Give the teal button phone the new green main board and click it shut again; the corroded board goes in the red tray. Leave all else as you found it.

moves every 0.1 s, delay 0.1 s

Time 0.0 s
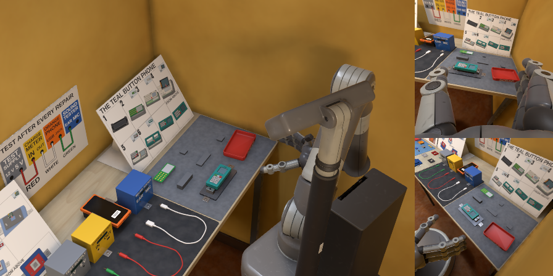C541 R560822606412522542540489591152t500408676i530590678m500590678r470590678e599714553

hold
Ri500503499r500503499
Ri500513494r500513494
Ri500520490r500520490
Ri500528483r500528483
Ri500521485r500521485
Ri500511491r500511491
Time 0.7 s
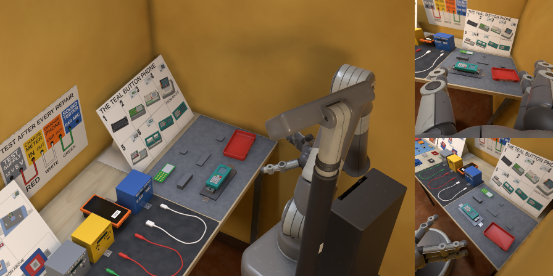C541 R560822606412522542540489591152t500407676i530619662m500590678r470619662e599714553

Ri500505496r500505496
hold
Rt500501500i500507494m500499500r500507494
R497500500501500499500t500509500m500491500
R494501500501499498500t500512500m500488500
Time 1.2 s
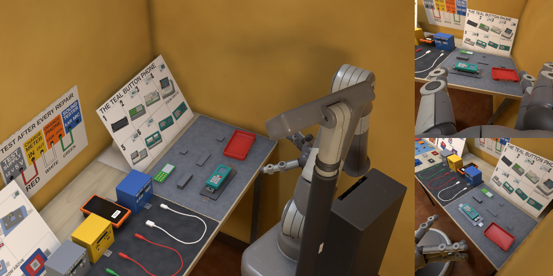C541 R560822606412522542540488591152t500410676i530623658m500587679r470623658e599714553

R489502500503499495500t500511499m500489499
R485502500505498493500t500509499m500490499
R482502500507497491500t500507500m500489500
R480502501509496488500t500507500m500488500
R477503501510495486500t500507500m500488500
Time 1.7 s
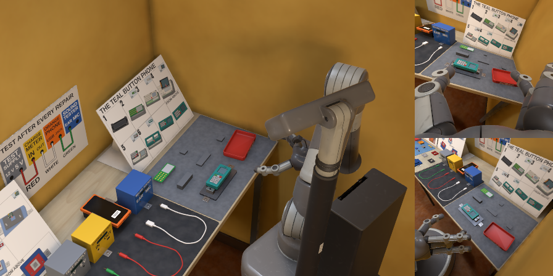C541 R551824606414531541533473590120t500425676i530625657m500568678r470625657e592710550

R475503500510494484500t500507500m500488500
R473504500511493482500t500508500m500488500
R472504501511492480500t500508499m500488500
R471505501511490479500t500509499m500488497
R471506501510489478500t500509500m500488492
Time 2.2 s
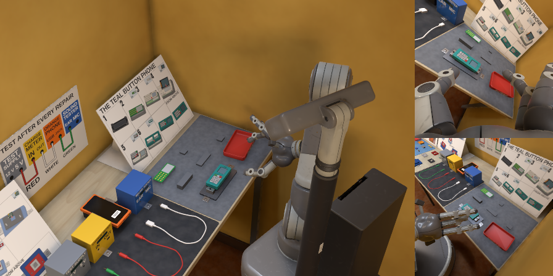C541 R536827607422551536505447585090t500436676i530625657m500549677r470625657e578703540

R471507501509488477500t500509500m500490491
R472508501508486476500t500510500m500495492
R473509500507485475500t500510500m500497495
R475510501505485476500t500510497m500499497
R479510501503485478500t500512490
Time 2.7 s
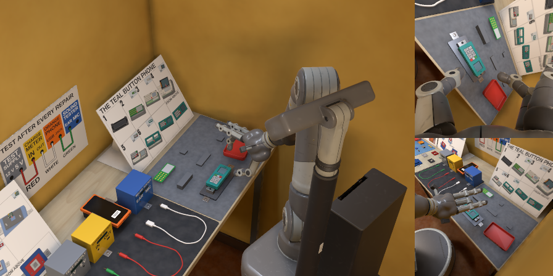C541 R521833607442577526458444571066t500449675i530625657m500538666r470625657e568700531

R482510501502486479500t500510491m500499499
R485509501501488481500t500509502i500498502m500487496r500498502
R487510501499489483500t500499501i500499500m500500499r500500499
R489511501498489484500t500502495m500501500r500500499
R491512502497490484500t500508495i500499501m500493498r500499501
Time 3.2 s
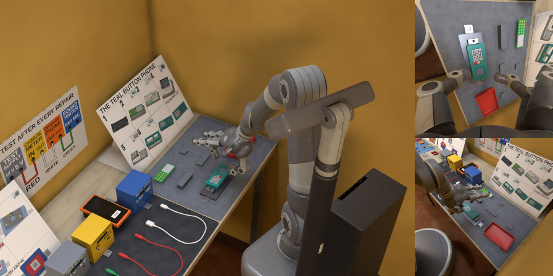C541 R514839607467593515425465556052t500459669i530621660m500535664r470621660e559701534

R492513501496491483500t500500495i500504496m500504501r500503497
R494513501495493484500t500498497i500504497r500504497
R495512501495495486500i500505496r500504496
R497510500495497488500m500503501
R499508500496499490500i500502498r500502498
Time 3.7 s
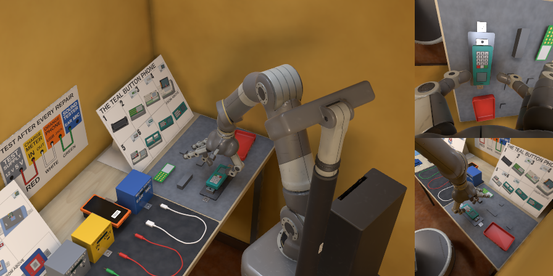C541 R511845608493600503413492548054t500461663i530624658m500538665r470624658e545707541

R500505500498500494500
R500502500i500502498
hold
hold
R500504500
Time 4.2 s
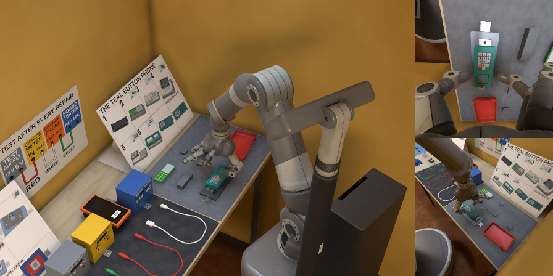C541 R511847608498600502413497548055t500460663i530623659m500538666r470625657e542708542

R500509501
R500512501
R500513501
R501513500
R500511500
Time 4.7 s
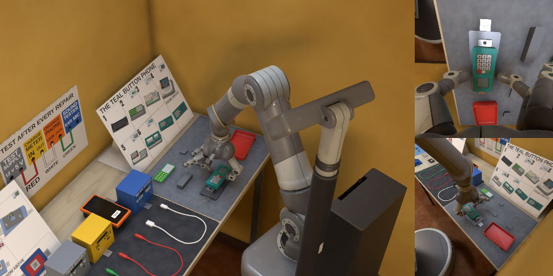C541 R511853608498600502413497548055t500460663i530623659m500538666r470625657e540711546

R500509500
R500507500t500502497i500502498m500496494
R501504500t500512495m500488495
R501502500m500488496
Rm500496499
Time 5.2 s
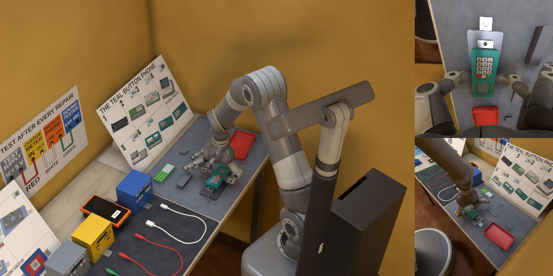C541 R511856608498600502413497548043t500466660i530622660m500532661r470625657e539712548

R500500500t500504500i500501499m500489495r500497503
Rt500513496i500498502m500475487r500493506
Rt500522492i500494505m500464480r500493506
Ri500492506m500466481r500492506
Rt500525486i500492506m500462478r500492506
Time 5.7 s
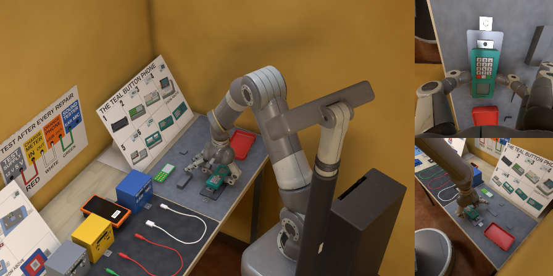C541 R511857608498600502413497548041t500466661i530615665m500530660r470618663e539713548

Rt500526484i500494504r500492506
R500497500i500498501r500492505
R500496500t500525485r500492505
R500496500i500501499r500492505
R500497500r500492505
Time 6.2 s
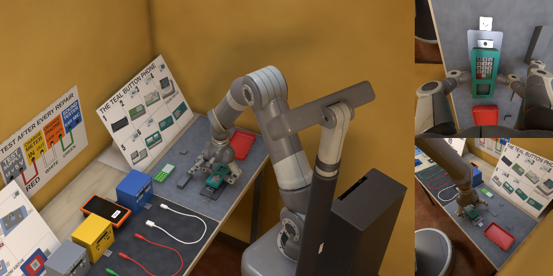C541 R511855608498600502413497548040t500467659i530604673m500531660r470605671e539712548

R500497500
R500496500
R500495500
R500494500
R500493500
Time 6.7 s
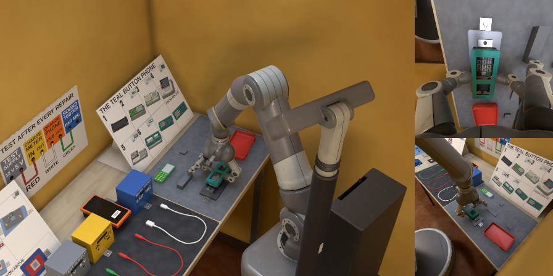C541 R511853608498600502413497548040t500467659i530602674m500531660r470600675e540711546

R500494500
R500497500
hold
hold
R498498506499497500500t500522489i500505497m500466483r500498501
R496496514499493500500t500518491i500503498m500470487r500497501
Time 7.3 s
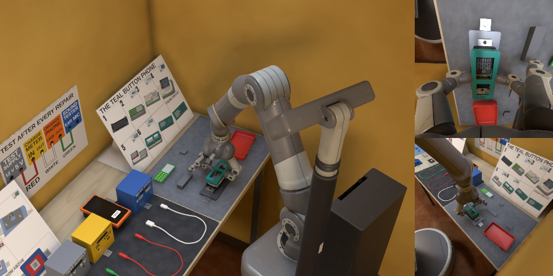C541 R511851608498600501412497548041t500467659i530602674m500531660r470600675e540711546

R492497526500488500500t500515493i500501499m500475490r500496502
R489498536500483500500t500511494i500499500m500481493r500495502
R487500542500478500500t500508496m500487496r500495502
R487501544500474501500t500506497i500506497m500490497r500498501
R487500544500473501500t500506498i500508495m500491498r500499500
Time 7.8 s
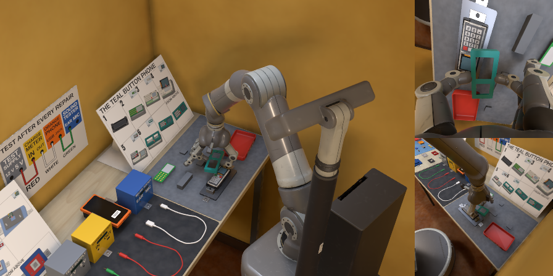C541 R505850626498600500402498518042t500465659i530598676m500531660r470593677e539719559

R487500545501473501500t500505498i500510494m500492498r500501499
R486500544501473501500i500509494m500493498r500505497
R487500544501473501500i500510494r500508496
R487502545501473501500t500504499i500509494r500510495
R487504544500473501500i500509493m500493498r500509495
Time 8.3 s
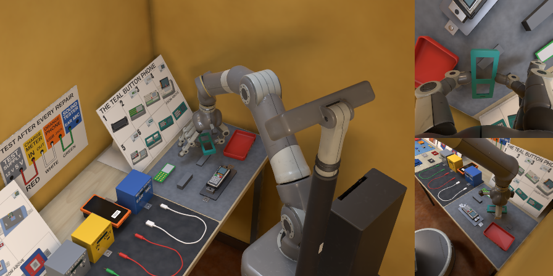C541 R498850651497600498406497465043t500465659i530606671m500531661r470599674e539736576

R487511541500476501500i500508494r500508495
R489517537501481501500m500494498r500507496
R492522525502486500500i500507495r500506497
R495522512502491500500r500504497
R498516504501496501500r500503498
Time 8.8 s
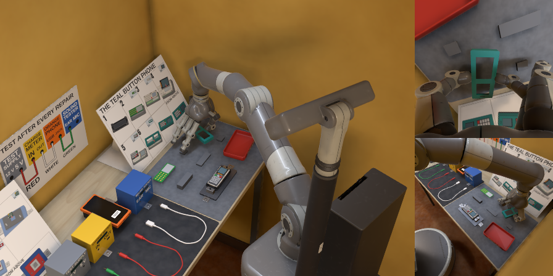C541 R493859669498600497426496433043t500465659i530614666m500532661r470611668e536759588

R500510501t500503499m500495498
Rt500501500i500499501m500498500r500500501
Rt500499501i500497502m500501500
Rt500498503m500502500
Rt500498505m500503500
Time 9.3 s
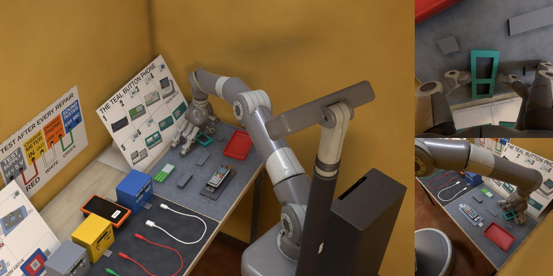C541 R492862670497600497427496432046t500464660i530615665m500533662r470612667e536760588

R500499500t500498504i500498501r500500499
R500499500i500496503r500500499
Ri500500501r500500499
Rt500498501i500504497
R501501501t500498500i500501500
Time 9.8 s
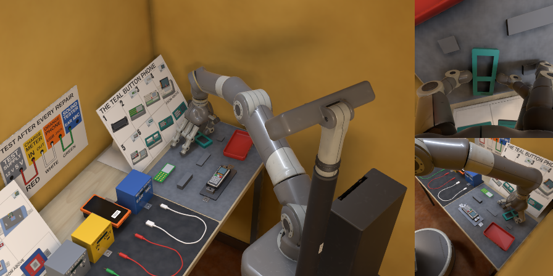C541 R492862669497600497427496432048t500464663i530614666m500535662r470611667e536759588

Rt500498498
R500500500t500497499i500501499m500505505r500502499
R500496500t500494501i500506496m500505506r500507495
R500490500t500497503i500508493m500503505r500509493
R500485499500503500500i500507494r500510493
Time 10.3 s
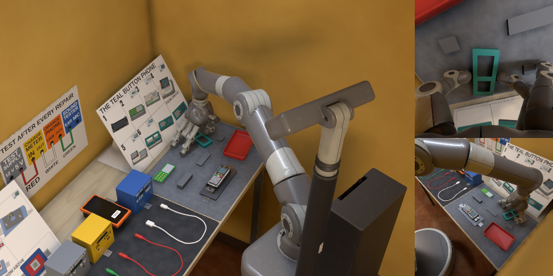C541 R492860670497600497427496432057t500460663i530618663m500540667r470615665e536759588

R501481496500507500500i500505496m500499500r500507495
R504476486500512500500r500504497
R508474474500517499500t500500499i500505496r500502498
R511481463500522499500
R512490457500525500500t500501498m500497495
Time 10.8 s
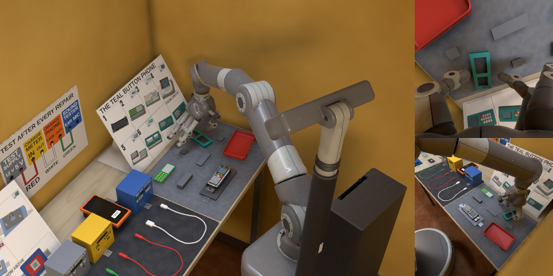C541 R495849662497600499414497450057t500459665i530624658m500539667r470622659e538740579

R514496454499526500500t500504493m500495493
R515498452499527499500m500495494
R514500452499527499500t500503495m500495497e498468467
R514500452499527500500m500496499e498472467
R514500452499527500500t500501500e501475467
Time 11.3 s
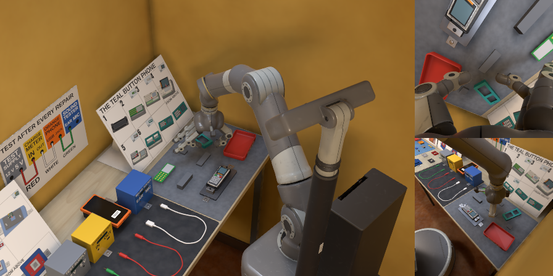C541 R502847636497600501400497499046t500464658i530623659m500533660r470621660e540720560

R515500453499527499500t500502501e502477468
R514501455499524499500t500503501
R512504458499520499500t500500501i500501499m500498499r500502498
R509506469499514499500t500500501i500502498m500499500r500503497
R505507482499508499500t500502500i500503497r500505496
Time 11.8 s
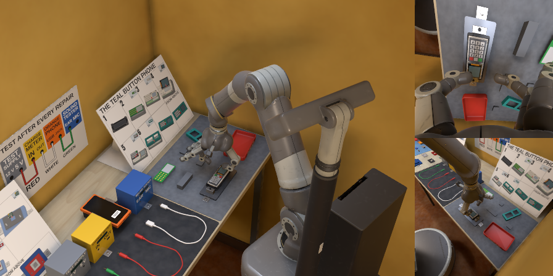C541 R510849611497600502410497544041t500465658i530622659m500530660r470621661e541710546

R502506493499504500500m500501501
R501502498m500501500r500504497
Rr500501499
hold
R500501501
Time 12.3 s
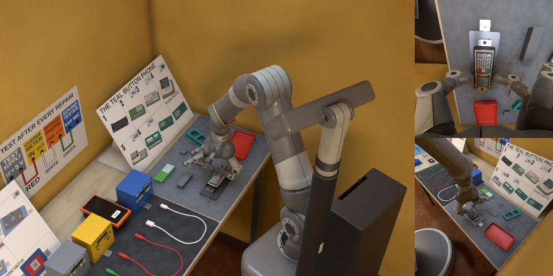C541 R511850608497600501413497549040t500467658i530622659m500531660r470624657e541710545

R500505501
R500509500r500502498
R499510500
R499509500t500504500i500502498m500497500r500502498
R500506500t500505500m500495500
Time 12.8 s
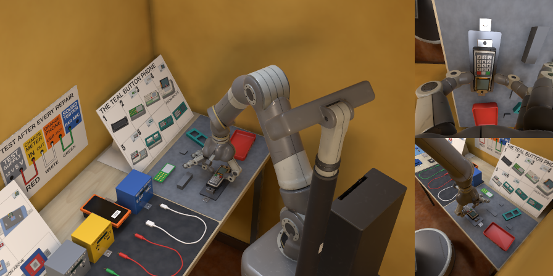C541 R511854608498600501413497548040t500467658i530622659m500531660r470623659e540712548

Rt500505500
Rt500504500i500503497m500495500
Rt500499500m500499500
Rt500501498i500501499m500497498r500500499
Ri500497502m500496498r500496503
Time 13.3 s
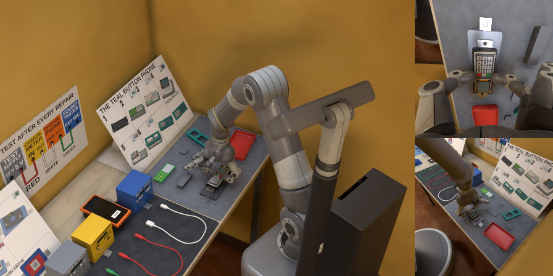C541 R511855608497600501413497548032t500471658i530620661m500526660r470621660e540712548

Rt500503498i500495504m500495498r500494505
R500500500i500495504r500495504
Ri500498502r500497502
R500498500i500499501
R500497500r500499500
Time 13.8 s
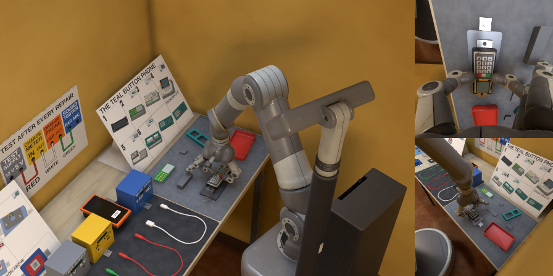C541 R511855608497600501413497549032t500470658i530612667m500526660r470610669e540712548

R500496500
R500495500
hold
hold
hold
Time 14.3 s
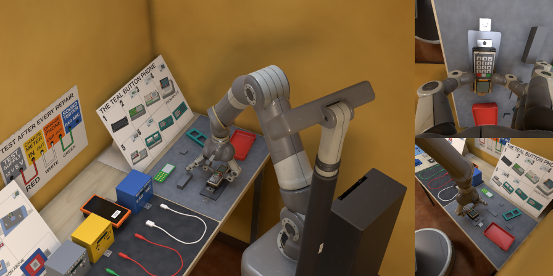C541 R511853608497600501413497548032t500470658i530611668m500526660r470605672e540711547

R498496505
R495492511t500503499m500496499r500507495
R489493522i500502498m500497499r500508495
R484496532t500502499i500503498r500509494
R480499540i500504497r500508494
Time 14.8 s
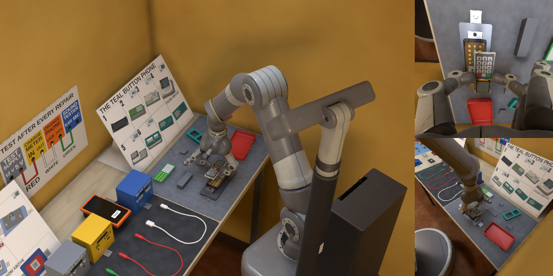C541 R506851618498600501413497548032t500470658i530610669m500526660r470610669e538714551

R479501542t500502500i500506495r500506495
R480508540i500505496
R482515536i500505496r500505496
R489519524r500507495
R495519511
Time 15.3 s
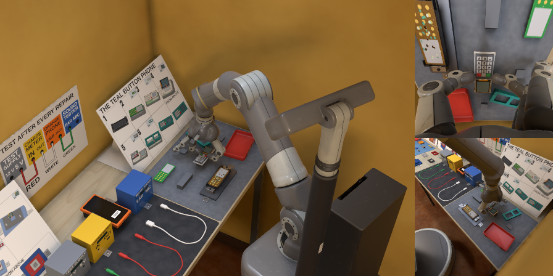C541 R496856637498600500413498548032t500471658i530613667m500526660r470612668e531728565

R498515503i500505496
R499509501t500501499i500504497m500498499r500502498
R501505500t500501500i500501499m500499500r500498501
R501502500t500499500i500499501m500501500r500497502
Rt500497500m500502500r500497503
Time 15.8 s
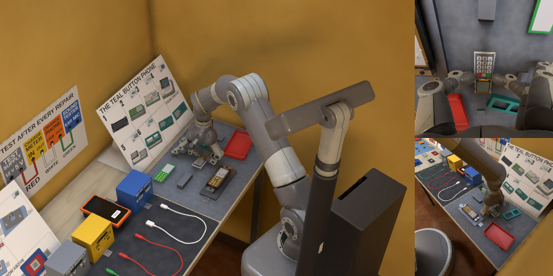C541 R496861638498600501413497548032t500471658i530612667m500526660r470615665e530731567

Rt500496500m500504500r500497503
Rt500496500m500504500r500499501
Ri500504497m500503500r500504497
Rt500499500i500508494r500508494
hold
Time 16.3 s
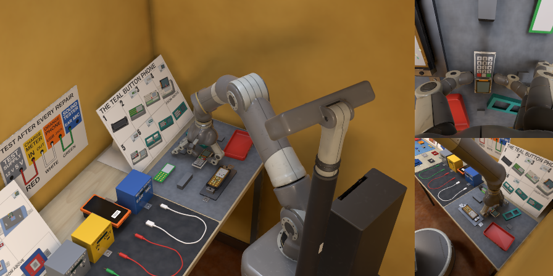C541 R496861638497600501413497548040t500467658i530616665m500530660r470617664e530731567

R500499500i500506495r500505495
R500495500i500505496r500505496
R500489499i500505496r500505496
R501483497i500504496r500508493
R503479493t500501500r500505496
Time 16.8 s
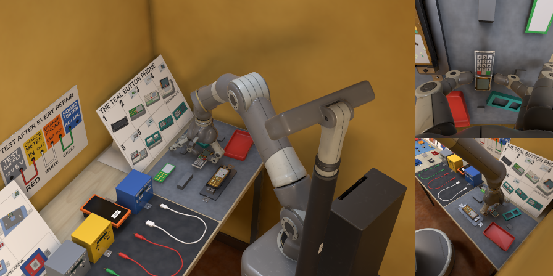C541 R496857638497600501413497548041t500466658i530622659m500530660r470623659e531729565

R509478481i500503497
R516480469i500503497
R520487461
R521495458
R520501458i500503497
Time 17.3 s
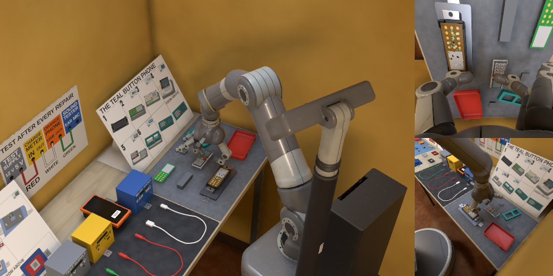C541 R504849621497600502413496548040t500467658i530620661m500530660r470625657e538715552

R519503462
R513506473
R507507485i500503497
R503505494
Ri500503497
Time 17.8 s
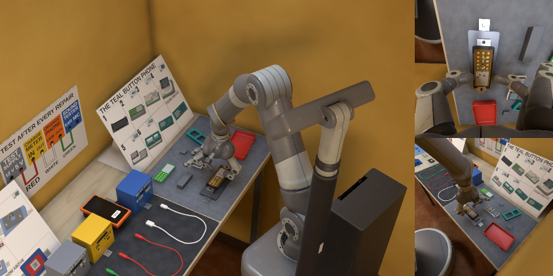C541 R511851608497600502413497548040t500467658i530618663m500530660r470625657e542710546

Ri500506494
hold
R500501500
R500504500
R500506500
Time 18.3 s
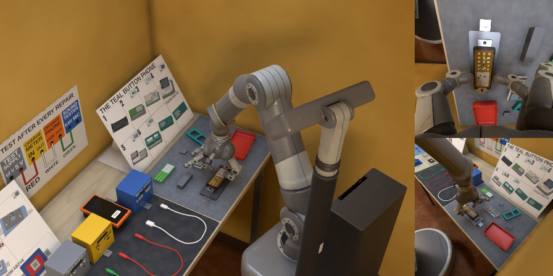C541 R511852608497600501413497548040t500467658i530619662m500530660r470625657e541710546

R500508501
R500508500
R500507500
R500505500t500505500m500496500
R500503500m500495500
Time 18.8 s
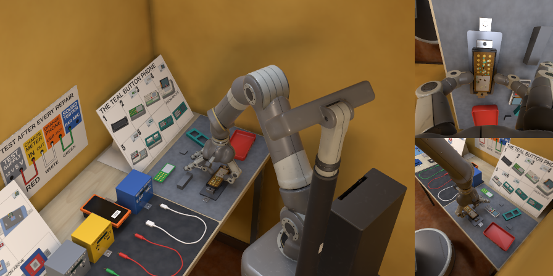C541 R511856608498600501413497548039t500468658i530619662m500530660r470625657e540712549

R500502500t500505500m500495500
Rt500499500m500495500
Rt500500499i500505495m500498499r500499501
Rt500502499i500502498m500496498r500495504
Ri500498502r500493506
Rt500504499i500496503m500495498r500493506
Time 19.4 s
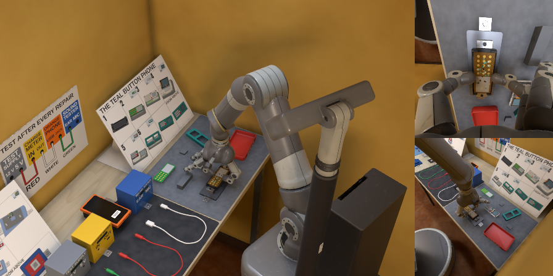C541 R511856608497600501413497548031t500471658i530617664m500525660r470621660e540712549

Ri500496503r500492506
Rr500492506
R500498500i500495503r500492506
R500497500r500492505
R500496500i500496503r500495503
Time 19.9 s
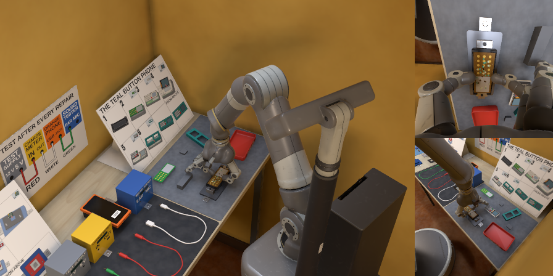C541 R511856608497600501413497549031t500471658i530610669m500525660r470609669e540712548

R500495500i500495503r500498501
Ri500496502r500497502
Ri500499500
Ri500498501
Ri500496502r500499500
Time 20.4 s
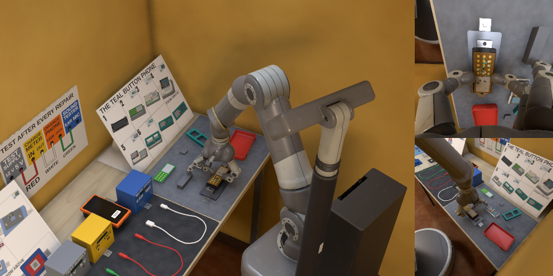C541 R511854608497600501413497548031t500471658i530606671m500525660r470604672e540712548

R501499501
R502494503501500499500t500502499i500498501m500496499
R504489508502499499500i500501499m500497499
R508487520504499499500i500504498r500502498
R514490533505499499500i500505497r500504498
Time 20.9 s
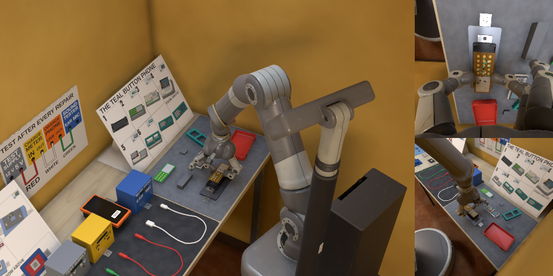C541 R513850613499600505412497548031t500471658i530603672m500525660r470604672e542711547

R518495540506498498500i500506497r500505497
R520498543508497497500t500501499i500505497r500505497
R520499544509497497500r500504498
R520500544508498498500i500503498r500503498
R520500544508498498500m500498499r500502499
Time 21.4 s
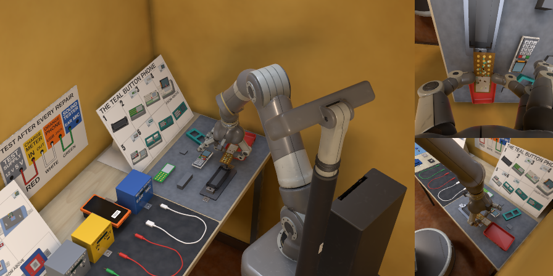C541 R523849637502598518410494543031t500471658i530610668m500525660r470611668e542715554

R520501544509497497500r500501499
R518502541508497498500e497512515
R516504538507498498500e498513515
R512506527505499499500i500501499r500501499e500510513
R507508514503499499500
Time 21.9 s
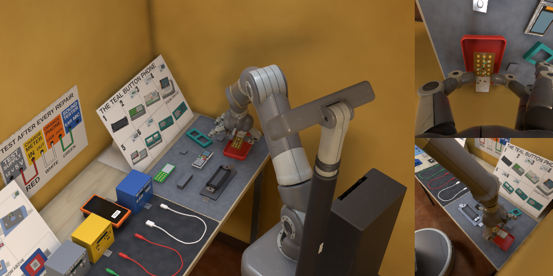C541 R533851658505596529408493539031t500471658i530612667m500525660r470612667e542721563

R503505506
R499502501501500500500
hold
R500499499501500500500
hold
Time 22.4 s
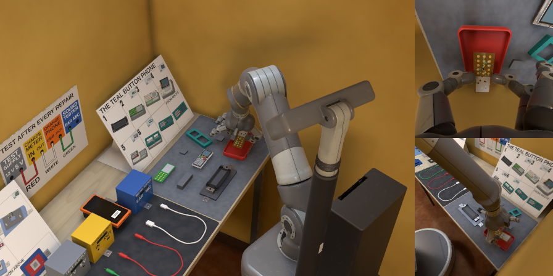C541 R533852660505595531408493538031t500471658i530612666m500525660r470613666e542722564

hold
R500503500
R499507500
R499509500
R500509500
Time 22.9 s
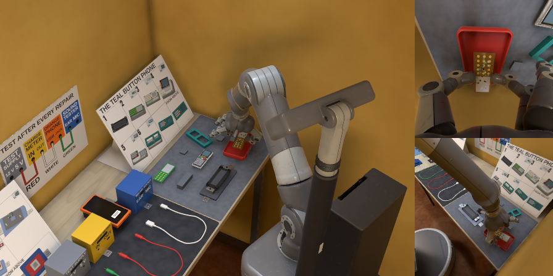C541 R533854660506595531408493538031t500471658i530612666m500525660r470613666e541723565

R500508500
R500506499t500501500
R500503499m500499500
R500501500t500499500m500501500
Rt500498500m500503500
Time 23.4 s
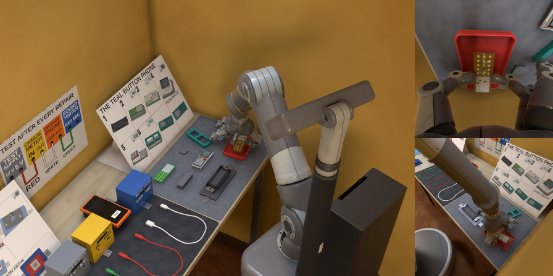C541 R533857659505595531408493538031t500471658i530612666m500525660r470613666e540725566

Rt500496500m500504500
Ri500503498m500505500r500503498
Ri500508494m500503500r500507495
Ri500509493r500509493
Ri500508494r500508494
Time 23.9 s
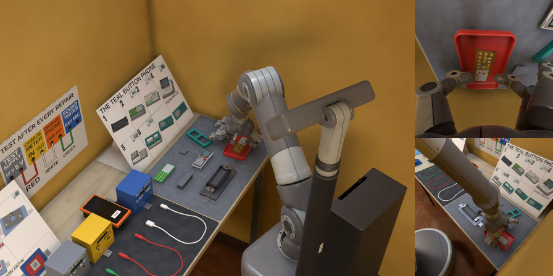C541 R533857660505595531408493538039t500468658i530619662m500530660r470619662e541725566

Ri500505496r500505496
Ri500503497r500503497
hold
Rr500503497
Rr500503497
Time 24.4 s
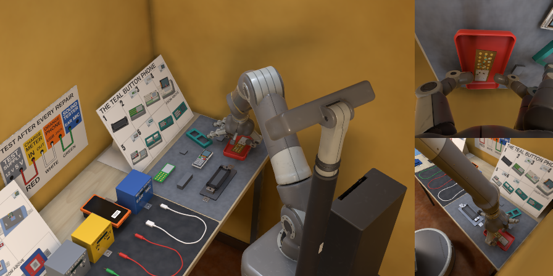C541 R533857659505595531408493538040t500467658i530624657m500530660r470621660e541725566

Rr500503497
R500499500500501500500r500503497
R499494499500505501500r500503497
R497487498500511502500r500503497
R488480493501520503500
R477477488502529504500r500503497
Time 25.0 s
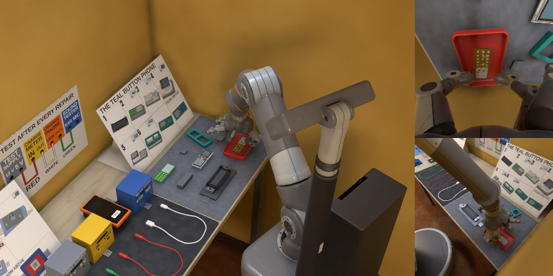C541 R531852658508595531416489554040t500467658i530624657m500530660r470618663e537723562

R468483483502537505500r500503497
R464491481502543506500r500503497
R462497480501545506500
R461499480502545507500r500505496
R461501480502546507500r500506495
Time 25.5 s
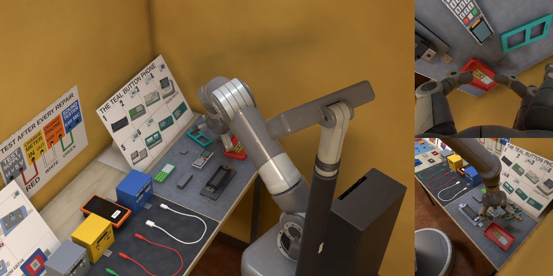C541 R512847648518595523483480596040t500467658i530624657m500530660r470616665e515728550

R461501479502546507500
R461500479502546506500r500505496
R461500479501546507500r500505496
R462501480501546507500r500505496
R463501480502545507500r500504496
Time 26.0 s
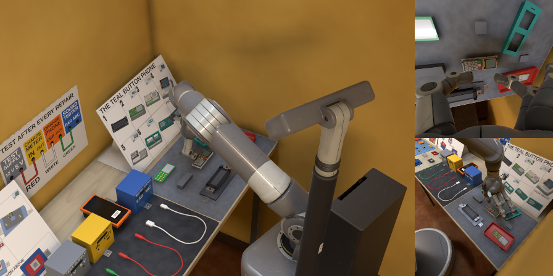C541 R490847636520598509567480571040t500467658i530624657m500530660r470622659e500739543

R462500480502545507500
R462500479502546508500r500503497
R463502480502546508500r500505496
R464504480502545507500e484517484
R467511481501540506500r500503497e483520484
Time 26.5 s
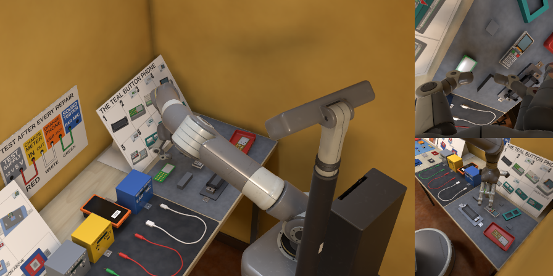C541 R469848624510600500599490491040t500467658i530624657m500530660r470624657e490748535

R471519483501534506500e485518486
R482520490501524504500
R493517496501515503500
R499510499501507502500
R501503500500502501500
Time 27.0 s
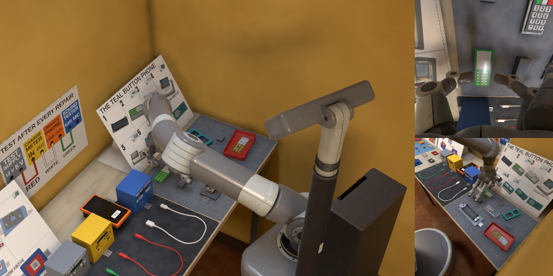C541 R460856619503600499587497451040t500467658i530624657m500530660r470625657e485755530

hold
R500500501
R500501500
R500505500
R500509500
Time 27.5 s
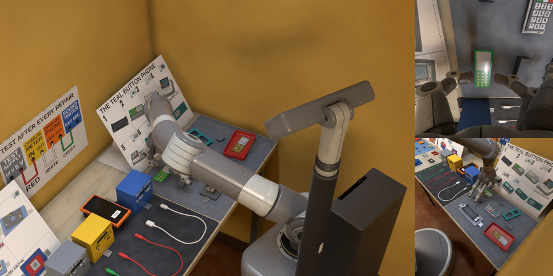C541 R460857619502600498587497451040t500467658i530624657m500530660r470625656e485755531

R500510501
R500509500t500504500m500496500
R500506500t500506500m500495500
R500503500m500495500
Rt500504500m500495500
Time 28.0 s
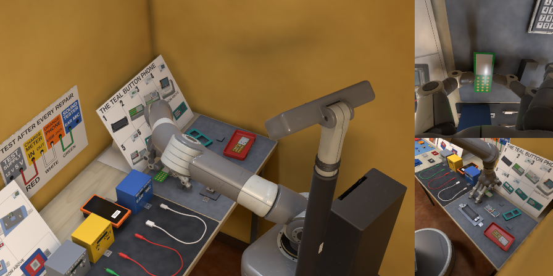C541 R460861619502600498587497451032t500471658i530624657m500527660r470625656e484757531

Rt500498500m500499500
Rt500499499i500497503m500497498r500496504
Ri500495504r500493506
Rt500501499i500494505m500497499
Ri500494505
Rt500502500i500495504r500496503
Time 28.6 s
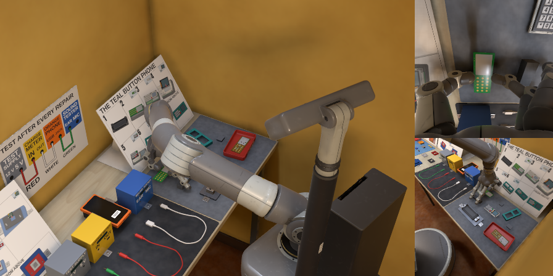C541 R460861619502600498587497451032t500470658i530619661m500525660r470619662e484757531

R500497500i500494504r500495504
R501494500t500503499i500495504m500497499r500495504
R503487499i500496503r500496503
R506480498r500498501
R518476496
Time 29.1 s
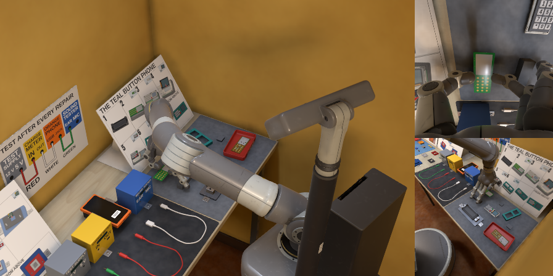C541 R461857619502600499587498451031t500470658i530612667m500525660r470613667e486754530

R532477493r500499501
R542484491
R546492490
R547498490i500499501r500500499
R547499490r500502498
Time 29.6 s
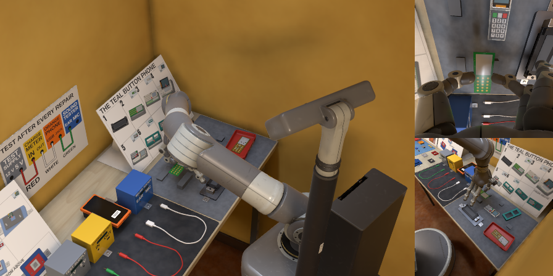C541 R481849615501600499587498451031t500471658i530611667m500525660r470611668e492740525

R547500489r500501499
R547502489r500499501
R544505490
R538508492
R525511495500500499500
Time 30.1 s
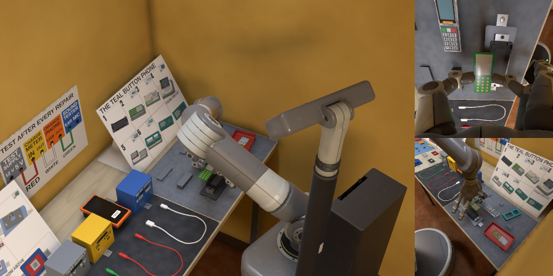C541 R506850609501600499587498452031t500471658i530611668m500525660r470611668e498731525

R512511497
R504508499
hold
hold
hold
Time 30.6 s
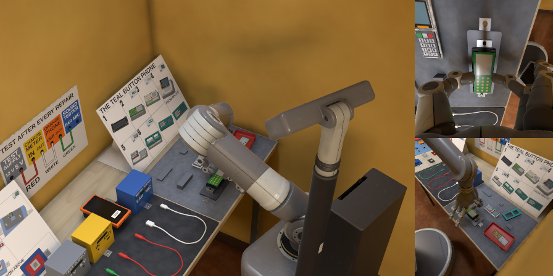C541 R511854608502600499587498451031t500471658i530610668m500525660r470611668e498732526

hold
R500501500
R500502500
R500503500
R500503500
R500503500t500501500m500497499
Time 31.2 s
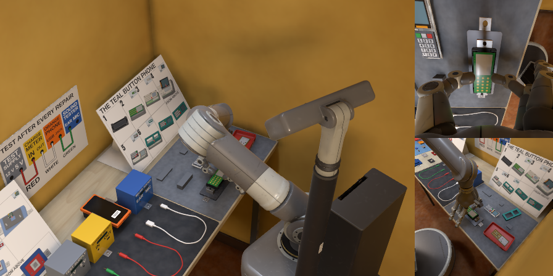C541 R511855608502600499587497451031t500471658i530610668m500525660r470611668e498733527

R500503500m500499500
Rt500499500m500501500
Rt500498500m500503500
Rt500496500m500504500
Rt500495500m500504500
Rt500497500i500505497m500504500r500505497
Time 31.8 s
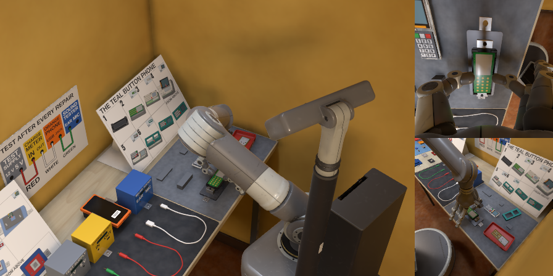C541 R511856608502600499587497451036t500468658i530610668m500528660r470611668e497733527

Rt500499500i500509493r500509493
Ri500510492r500510492
R500499500500499500500i500508493r500505496
R500494500500495500500i500506495
R500487500500489500500t500501500r500505496
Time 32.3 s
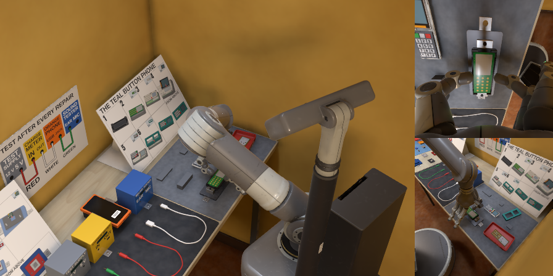C541 R511856608502600499588497453041t500466658i530621660m500531660r470618663e498732527

R500481501500480500500i500502498r500505495e512486496
R498478504500471500500i500501499
R496479508500463500500r500504496
R494480511500457500500r500503497
R493484515500455500500r500503497
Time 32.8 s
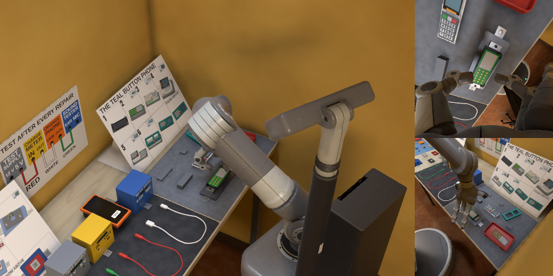C541 R510845610502600500600498504041t500467658i530625657m500531660r470620661e508722527

R491487518500455500500
R490491519500455500500r500503497
R490494520500456500500r500503497
R489497521500456500500r500503497
R489499522500455500500r500503497
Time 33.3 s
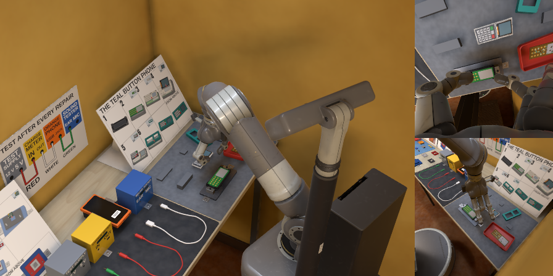C541 R505840621502600502560497580041t500467658i530625657m500531660r470617663e517719537

R490501521500455500500
R490503521500455500500r500505496
R490507520500455501500
R490511519500455501500r500505496e506509522
R492514517501455500500r500505496
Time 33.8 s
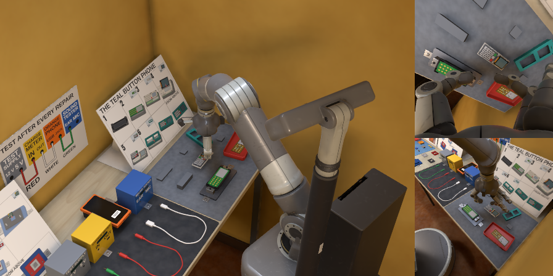C541 R499842632500600502477498597041t500467658i530625657m500531660r470620662e522723550

R493517513501456500500r500504496
R496520509500461501500
R497522507500468501500r500504496
R498520503500478501500r500503497
R499517501501486500500
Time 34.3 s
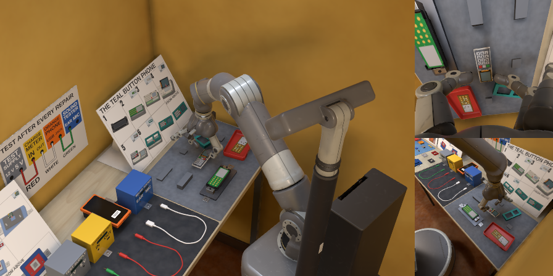C541 R496853638498600501417498556041t500467658i530625657m500531660r470621661e525729561

R500509500501493500500
Rr500503497
hold
Rr500503497
R500501500r500503497
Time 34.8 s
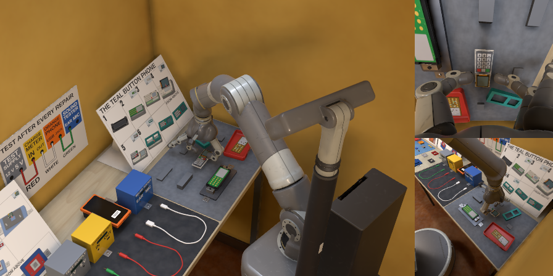C541 R496856638498600502412497548041t500467658i530625657m500531660r470618663e525729562

R500505500r500506494
R500510500
R500511500
R500509500t500504500m500496500
R500505500t500505500m500495500
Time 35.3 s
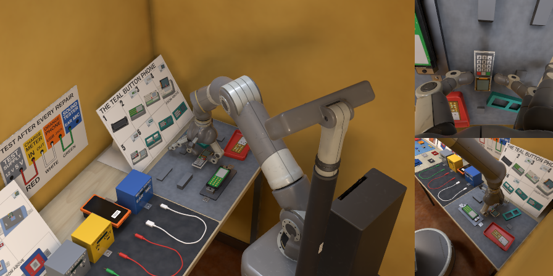C541 R496860638498600501413498549039t500468658i530625657m500530660r470619662e524731563

R500502500t500505500m500495500
R500501500m500495500
Rt500503500m500496500
Rt500499500i500498502m500497499r500505496
Rt500499499i500494505r500503498
Ri500493506r500501499
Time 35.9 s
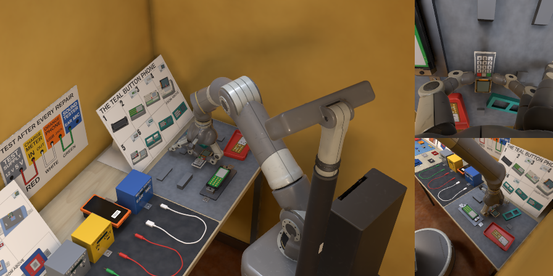C541 R496861638498600502413497549032t500471658i530623659m500526660r470621660e524732564

Rt500502499i500494505m500497499r500498501
Ri500494504r500498502
R500497500i500495503r500495504
R500492499i500495503m500497499r500494504
R501484497i500497502r500497503
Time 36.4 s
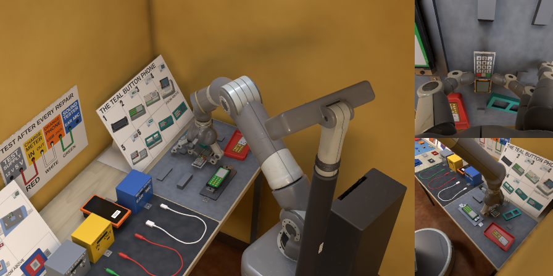C541 R496860638498600502413497549032t500470658i530613666m500525660r470615665e525731563

R504478492i500498502r500497502
R511477479r500496502
R517479467i500499501r500498502
R521487459r500498501
R522496457
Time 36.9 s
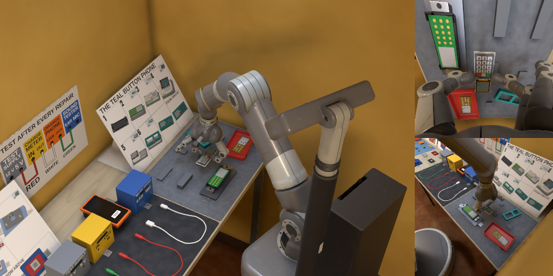C541 R502849625497600502413497548032t500470658i530611667m500525660r470614666e531718551

R521503459r500503498
R519506463e508487481
R512509475
R505511488
R502508497
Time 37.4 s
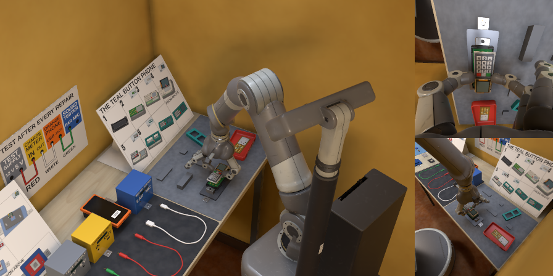C541 R510853608498600502413497549032t500470658i530611667m500525660r470614666e535712544

hold
hold
R500500500
R501501500
R501502500
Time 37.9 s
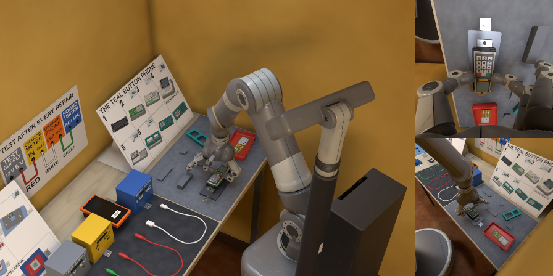C541 R511854608498600502413497549032t500470658i530611667m500525660r470615665e535712544

R500503500
R500503500
R500503500
Rt500501500m500499500r500501500
R500501500t500499500m500501500
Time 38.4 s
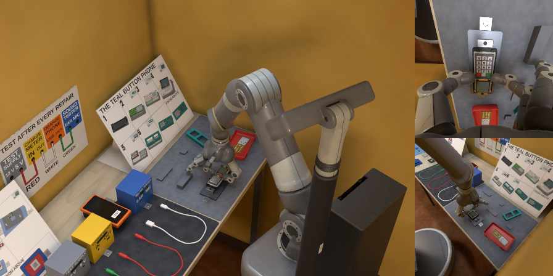C541 R511855608498600502413497549032t500470658i530611667m500525660r470615665e535713545

Rt500498500m500503500
Rt500496500m500504500r500499501
Ri500501499m500505500
Ri500507495r500505496
Rt500499500i500510493r500507494
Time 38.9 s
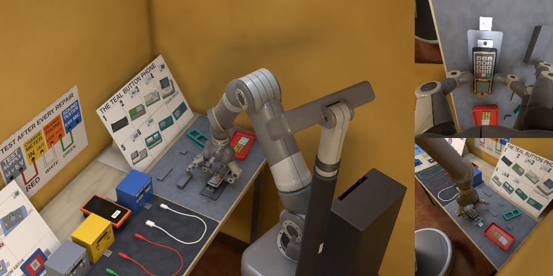C541 R511855608498600502413497549040t500467658i530613666m500530660r470615665e535713545

Ri500510492r500508493
R500499500i500506495r500506495
R500494500i500503497
R499489501500499500500t500497500i500503497m500503500r500502498
R497485509500496500500i500505496
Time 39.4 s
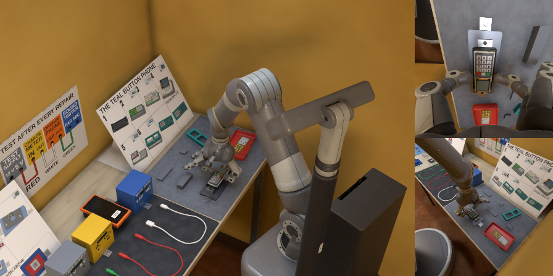C541 R511853608498600502412497548042t500466658i530620661m500532660r470624658e536712544

R494484520500492500500t500497500r500501499
R490488534499486500500r500504497
R486493546499479500500i500504496
R485498552500473500500r500502498
R484500552501469500500
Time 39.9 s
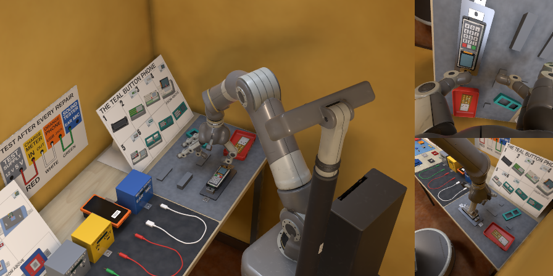C541 R505847628498600500401498517047t500464658i530622659m500534660r470625657e535718555

R484500551501468500500i500504496
R484500551500468501500i500503497
R485501551500467501500
R485502551501468501500
R485508547501473501500
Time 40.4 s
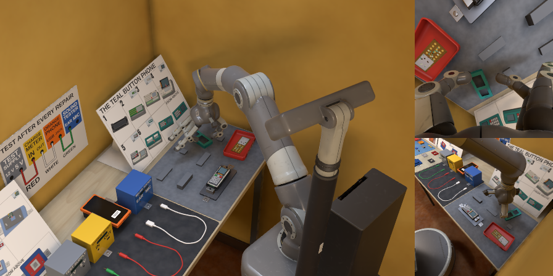C541 R496848656498600498411497455047t500463658i530621660m500534660r470625657e534739576

R487514542501477501500i500503497
R492518528501483501500
R496517513502489500500
R498510504502495500500i500503497
hold
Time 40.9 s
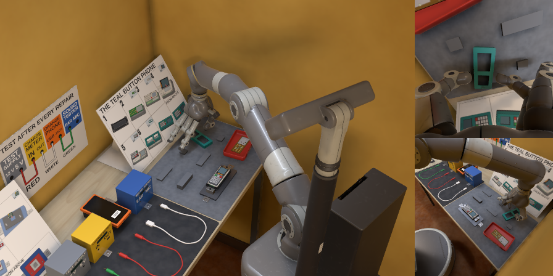C541 R492855669499600498427497432047t500463658i530619662m500534660r470625657e533757585

Ri500503497
Ri500503497
R500500500i500503497
R500504500i500503497
R500509499
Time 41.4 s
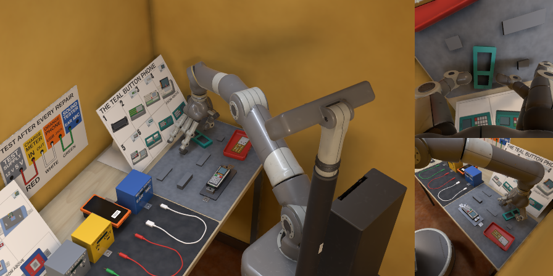C541 R492856669498600498427498432047t500463658i530616664m500534660r470625657e533756585

R500511499i500505496
R500510500t500503500i500509492m500497499
R500506500t500504500m500496499
R500502500m500495500
Rt500505500m500495500
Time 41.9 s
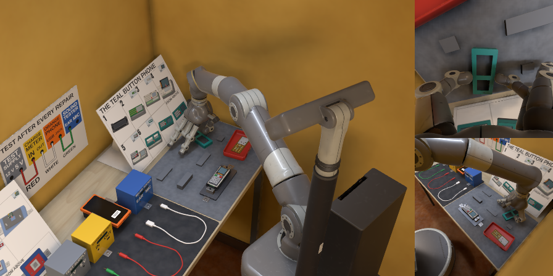C541 R492860669498600498427498432041t500466658i530620661m500531660r470625657e532758586

Rt500506500m500495500
Rt500502499i500504496m500498499r500499501
Rt500503499i500501499m500495498r500493506
Ri500497502
Ri500496503m500494498r500493506
Ri500497502r500492506
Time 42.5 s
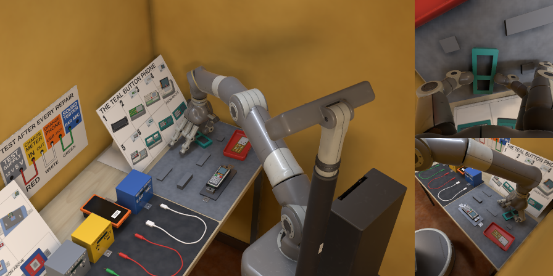C541 R492860669498600498427498432039t500468658i530613666m500530660r470619662e532758586

R500498500r500492506
R500494499i500502499r500493505
R501485497500502500500r500494504
R502477493500506500500
R506474481500512500500e501465482
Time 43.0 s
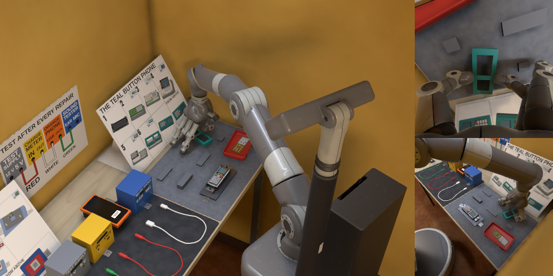C541 R492854668498600499424498435039t500468658i530612667m500530660r470608669e533753584

R510475468500517500500r500497502e502453473
R513482458500521500500i500499500
R515492454499525500500
R515498452499527500500i500498502
R515499452499528500500i500494504
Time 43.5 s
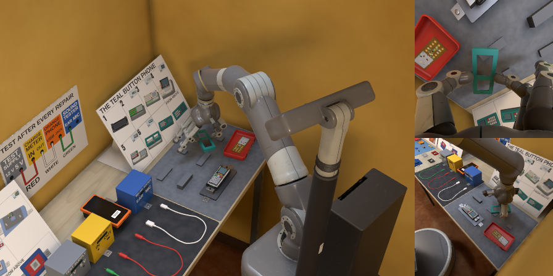C541 R499847645497600500404497473039t500468658i530612667m500530660r470606671e535728567

R515499452499527499500
R515500452499527499500i500498501
R514501452499527500500i500499500
R514501452499527500500
R513503457499524499500i500497501
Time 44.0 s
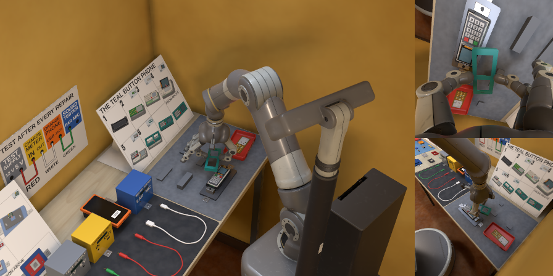C541 R508847619497600502403496526039t500468658i530606671m500530660r470606671e538713548

R511505465499520499500t500504498i500496502
R507508478499514500500
R503509491499509500500
R501507498
hold
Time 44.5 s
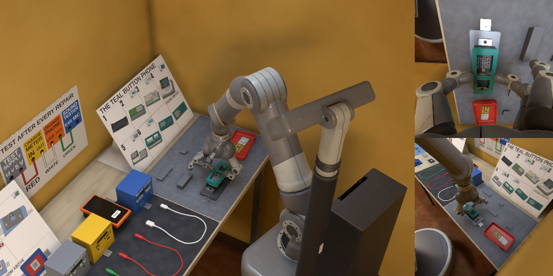C541 R511851608498600501413497549039t500468658i530603672m500530661r470606671e537711543

R500500500
hold
R500500500500500500500
R500500499503500502500
R501500497506501504500
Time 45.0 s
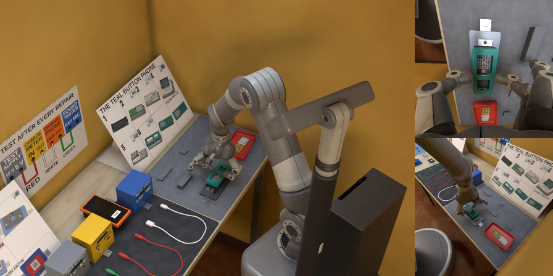C541 R511851608496600503413495548039t500468658i530602672m500530661r470606671e538710543

R502501497
R501502499
R499503502
R499502503
R499501503
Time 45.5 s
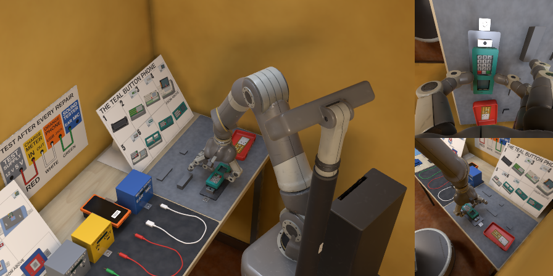C541 R511852608494600506413492549039t500468658i530602672m500530661r470606671e539710542

R499501503498500499500
R499502502496500498500
R500504500496500497500
hold
hold
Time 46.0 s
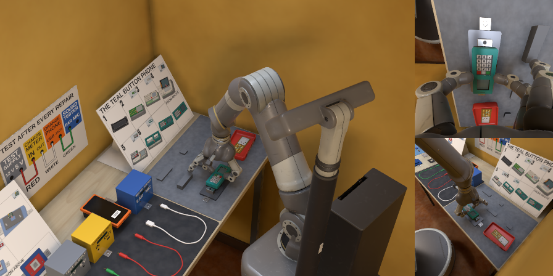C541 R511853608498600502413497549039t500467658i530602672m500530660r470606671e537712544

R500504499e495502500
R500506500
R500508500i500499501r500499500
R500510499i500498501
R500511499r500498501
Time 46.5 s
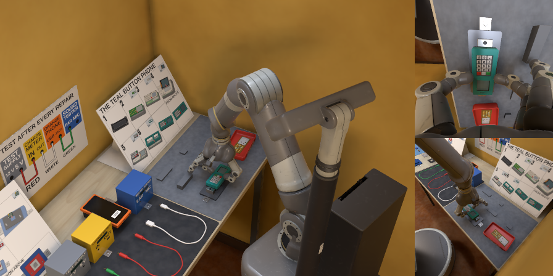C541 R511854608497600502413497549040t500467657i530602673m500530659r470604672e535712545

R500512499r500496502
hold
hold
R500506500
R500501500
R500498499
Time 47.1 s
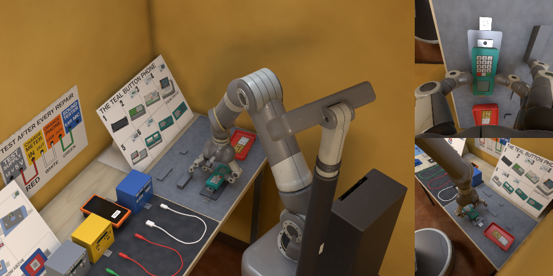C541 R511854608497600502413497549040t500467657i530600673m500530658r470601673e536712545

R500496499
hold
R500498500
R500498500m500494497
hold
Rt500503499m500495498
R500499500t500501500m500498500
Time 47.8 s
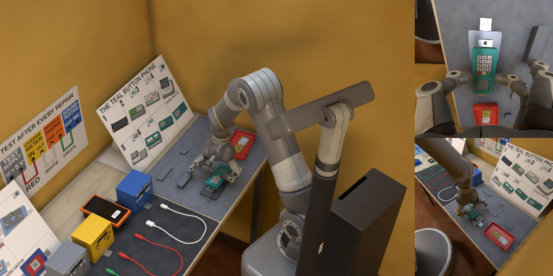C541 R511853608497600502413497549039t500467658i530600673m500530661r470601673e536712544

R500500500t500499500m500501500
Rt500498500m500503500
R500499500t500496500m500504500
R500492500501500500500t500494502i500509495m500506502r500509495
R500485500502500501500t500497500i500515491m500503500r500516490
R500478500503500502500t500496506i500518488m500510512r500516489
R499473502504500503500t500487516i500514490m500515516r500514490
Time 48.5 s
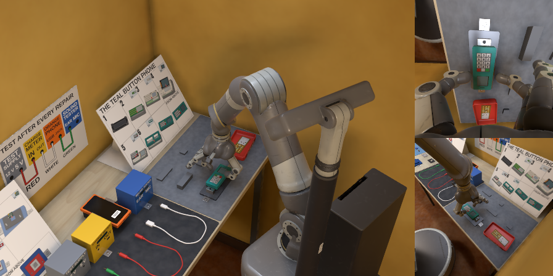C541 R511847608496600504413494549052t500462660i530614666m500537664r470614665e539708540

R498470504506500503500t500477516i500510492m500516512r500509492
R497469505508500504500m500514506r500506495
R496468507510500505500i500503497m500509502r500502498
R495469509511500506500r500503497
R494472510512500506500i500501499r500505496
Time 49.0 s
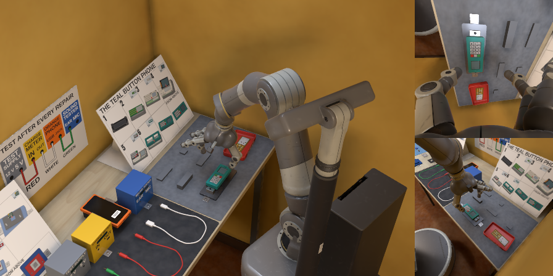C541 R509830612487597521414478547096t500439677i530624658m500558678r470621660e550701528

R493475512513500507500
R493478512513500507500
R494481511514500507500r500501499
R494486510513500507500
R495489509512500507500
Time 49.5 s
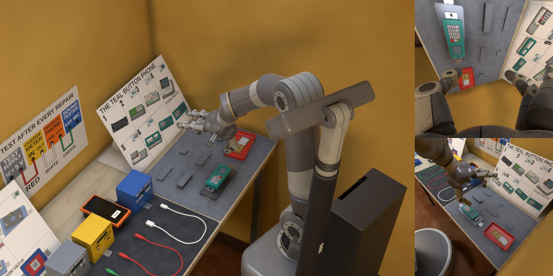C541 R505818619475586544419457538096t500439676i530624657m500558678r470625657e558698519

R496492508510500506500
R497495505508500504500
hold
R499499500
hold
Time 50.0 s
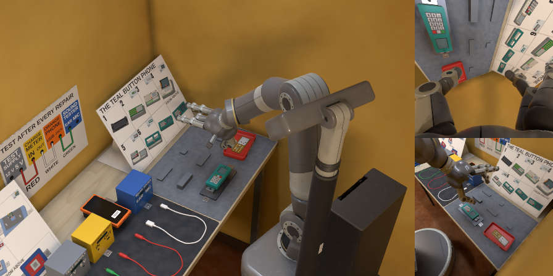C541 R503816621470579553422447533096t500439676i530624657m500558678r470625657e560697518

hold
hold
hold
hold
hold
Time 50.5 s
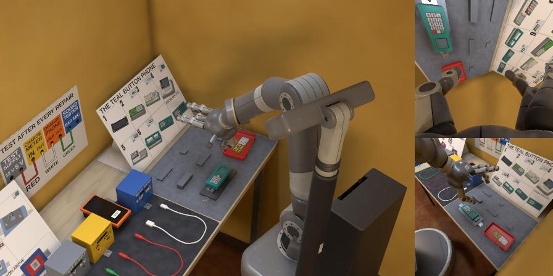C541 R503816621470579553422447533096t500439676i530624657m500558678r470625657e560697518

hold
hold
hold
hold
hold
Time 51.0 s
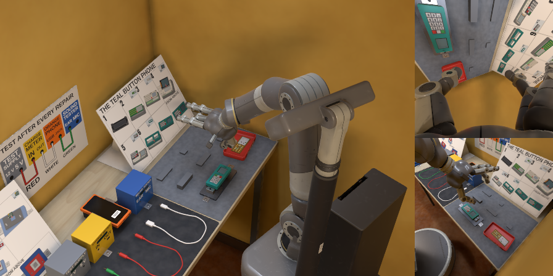C541 R503816621470579553422448533096t500439676i530624657m500558678r470625657e560697518

done
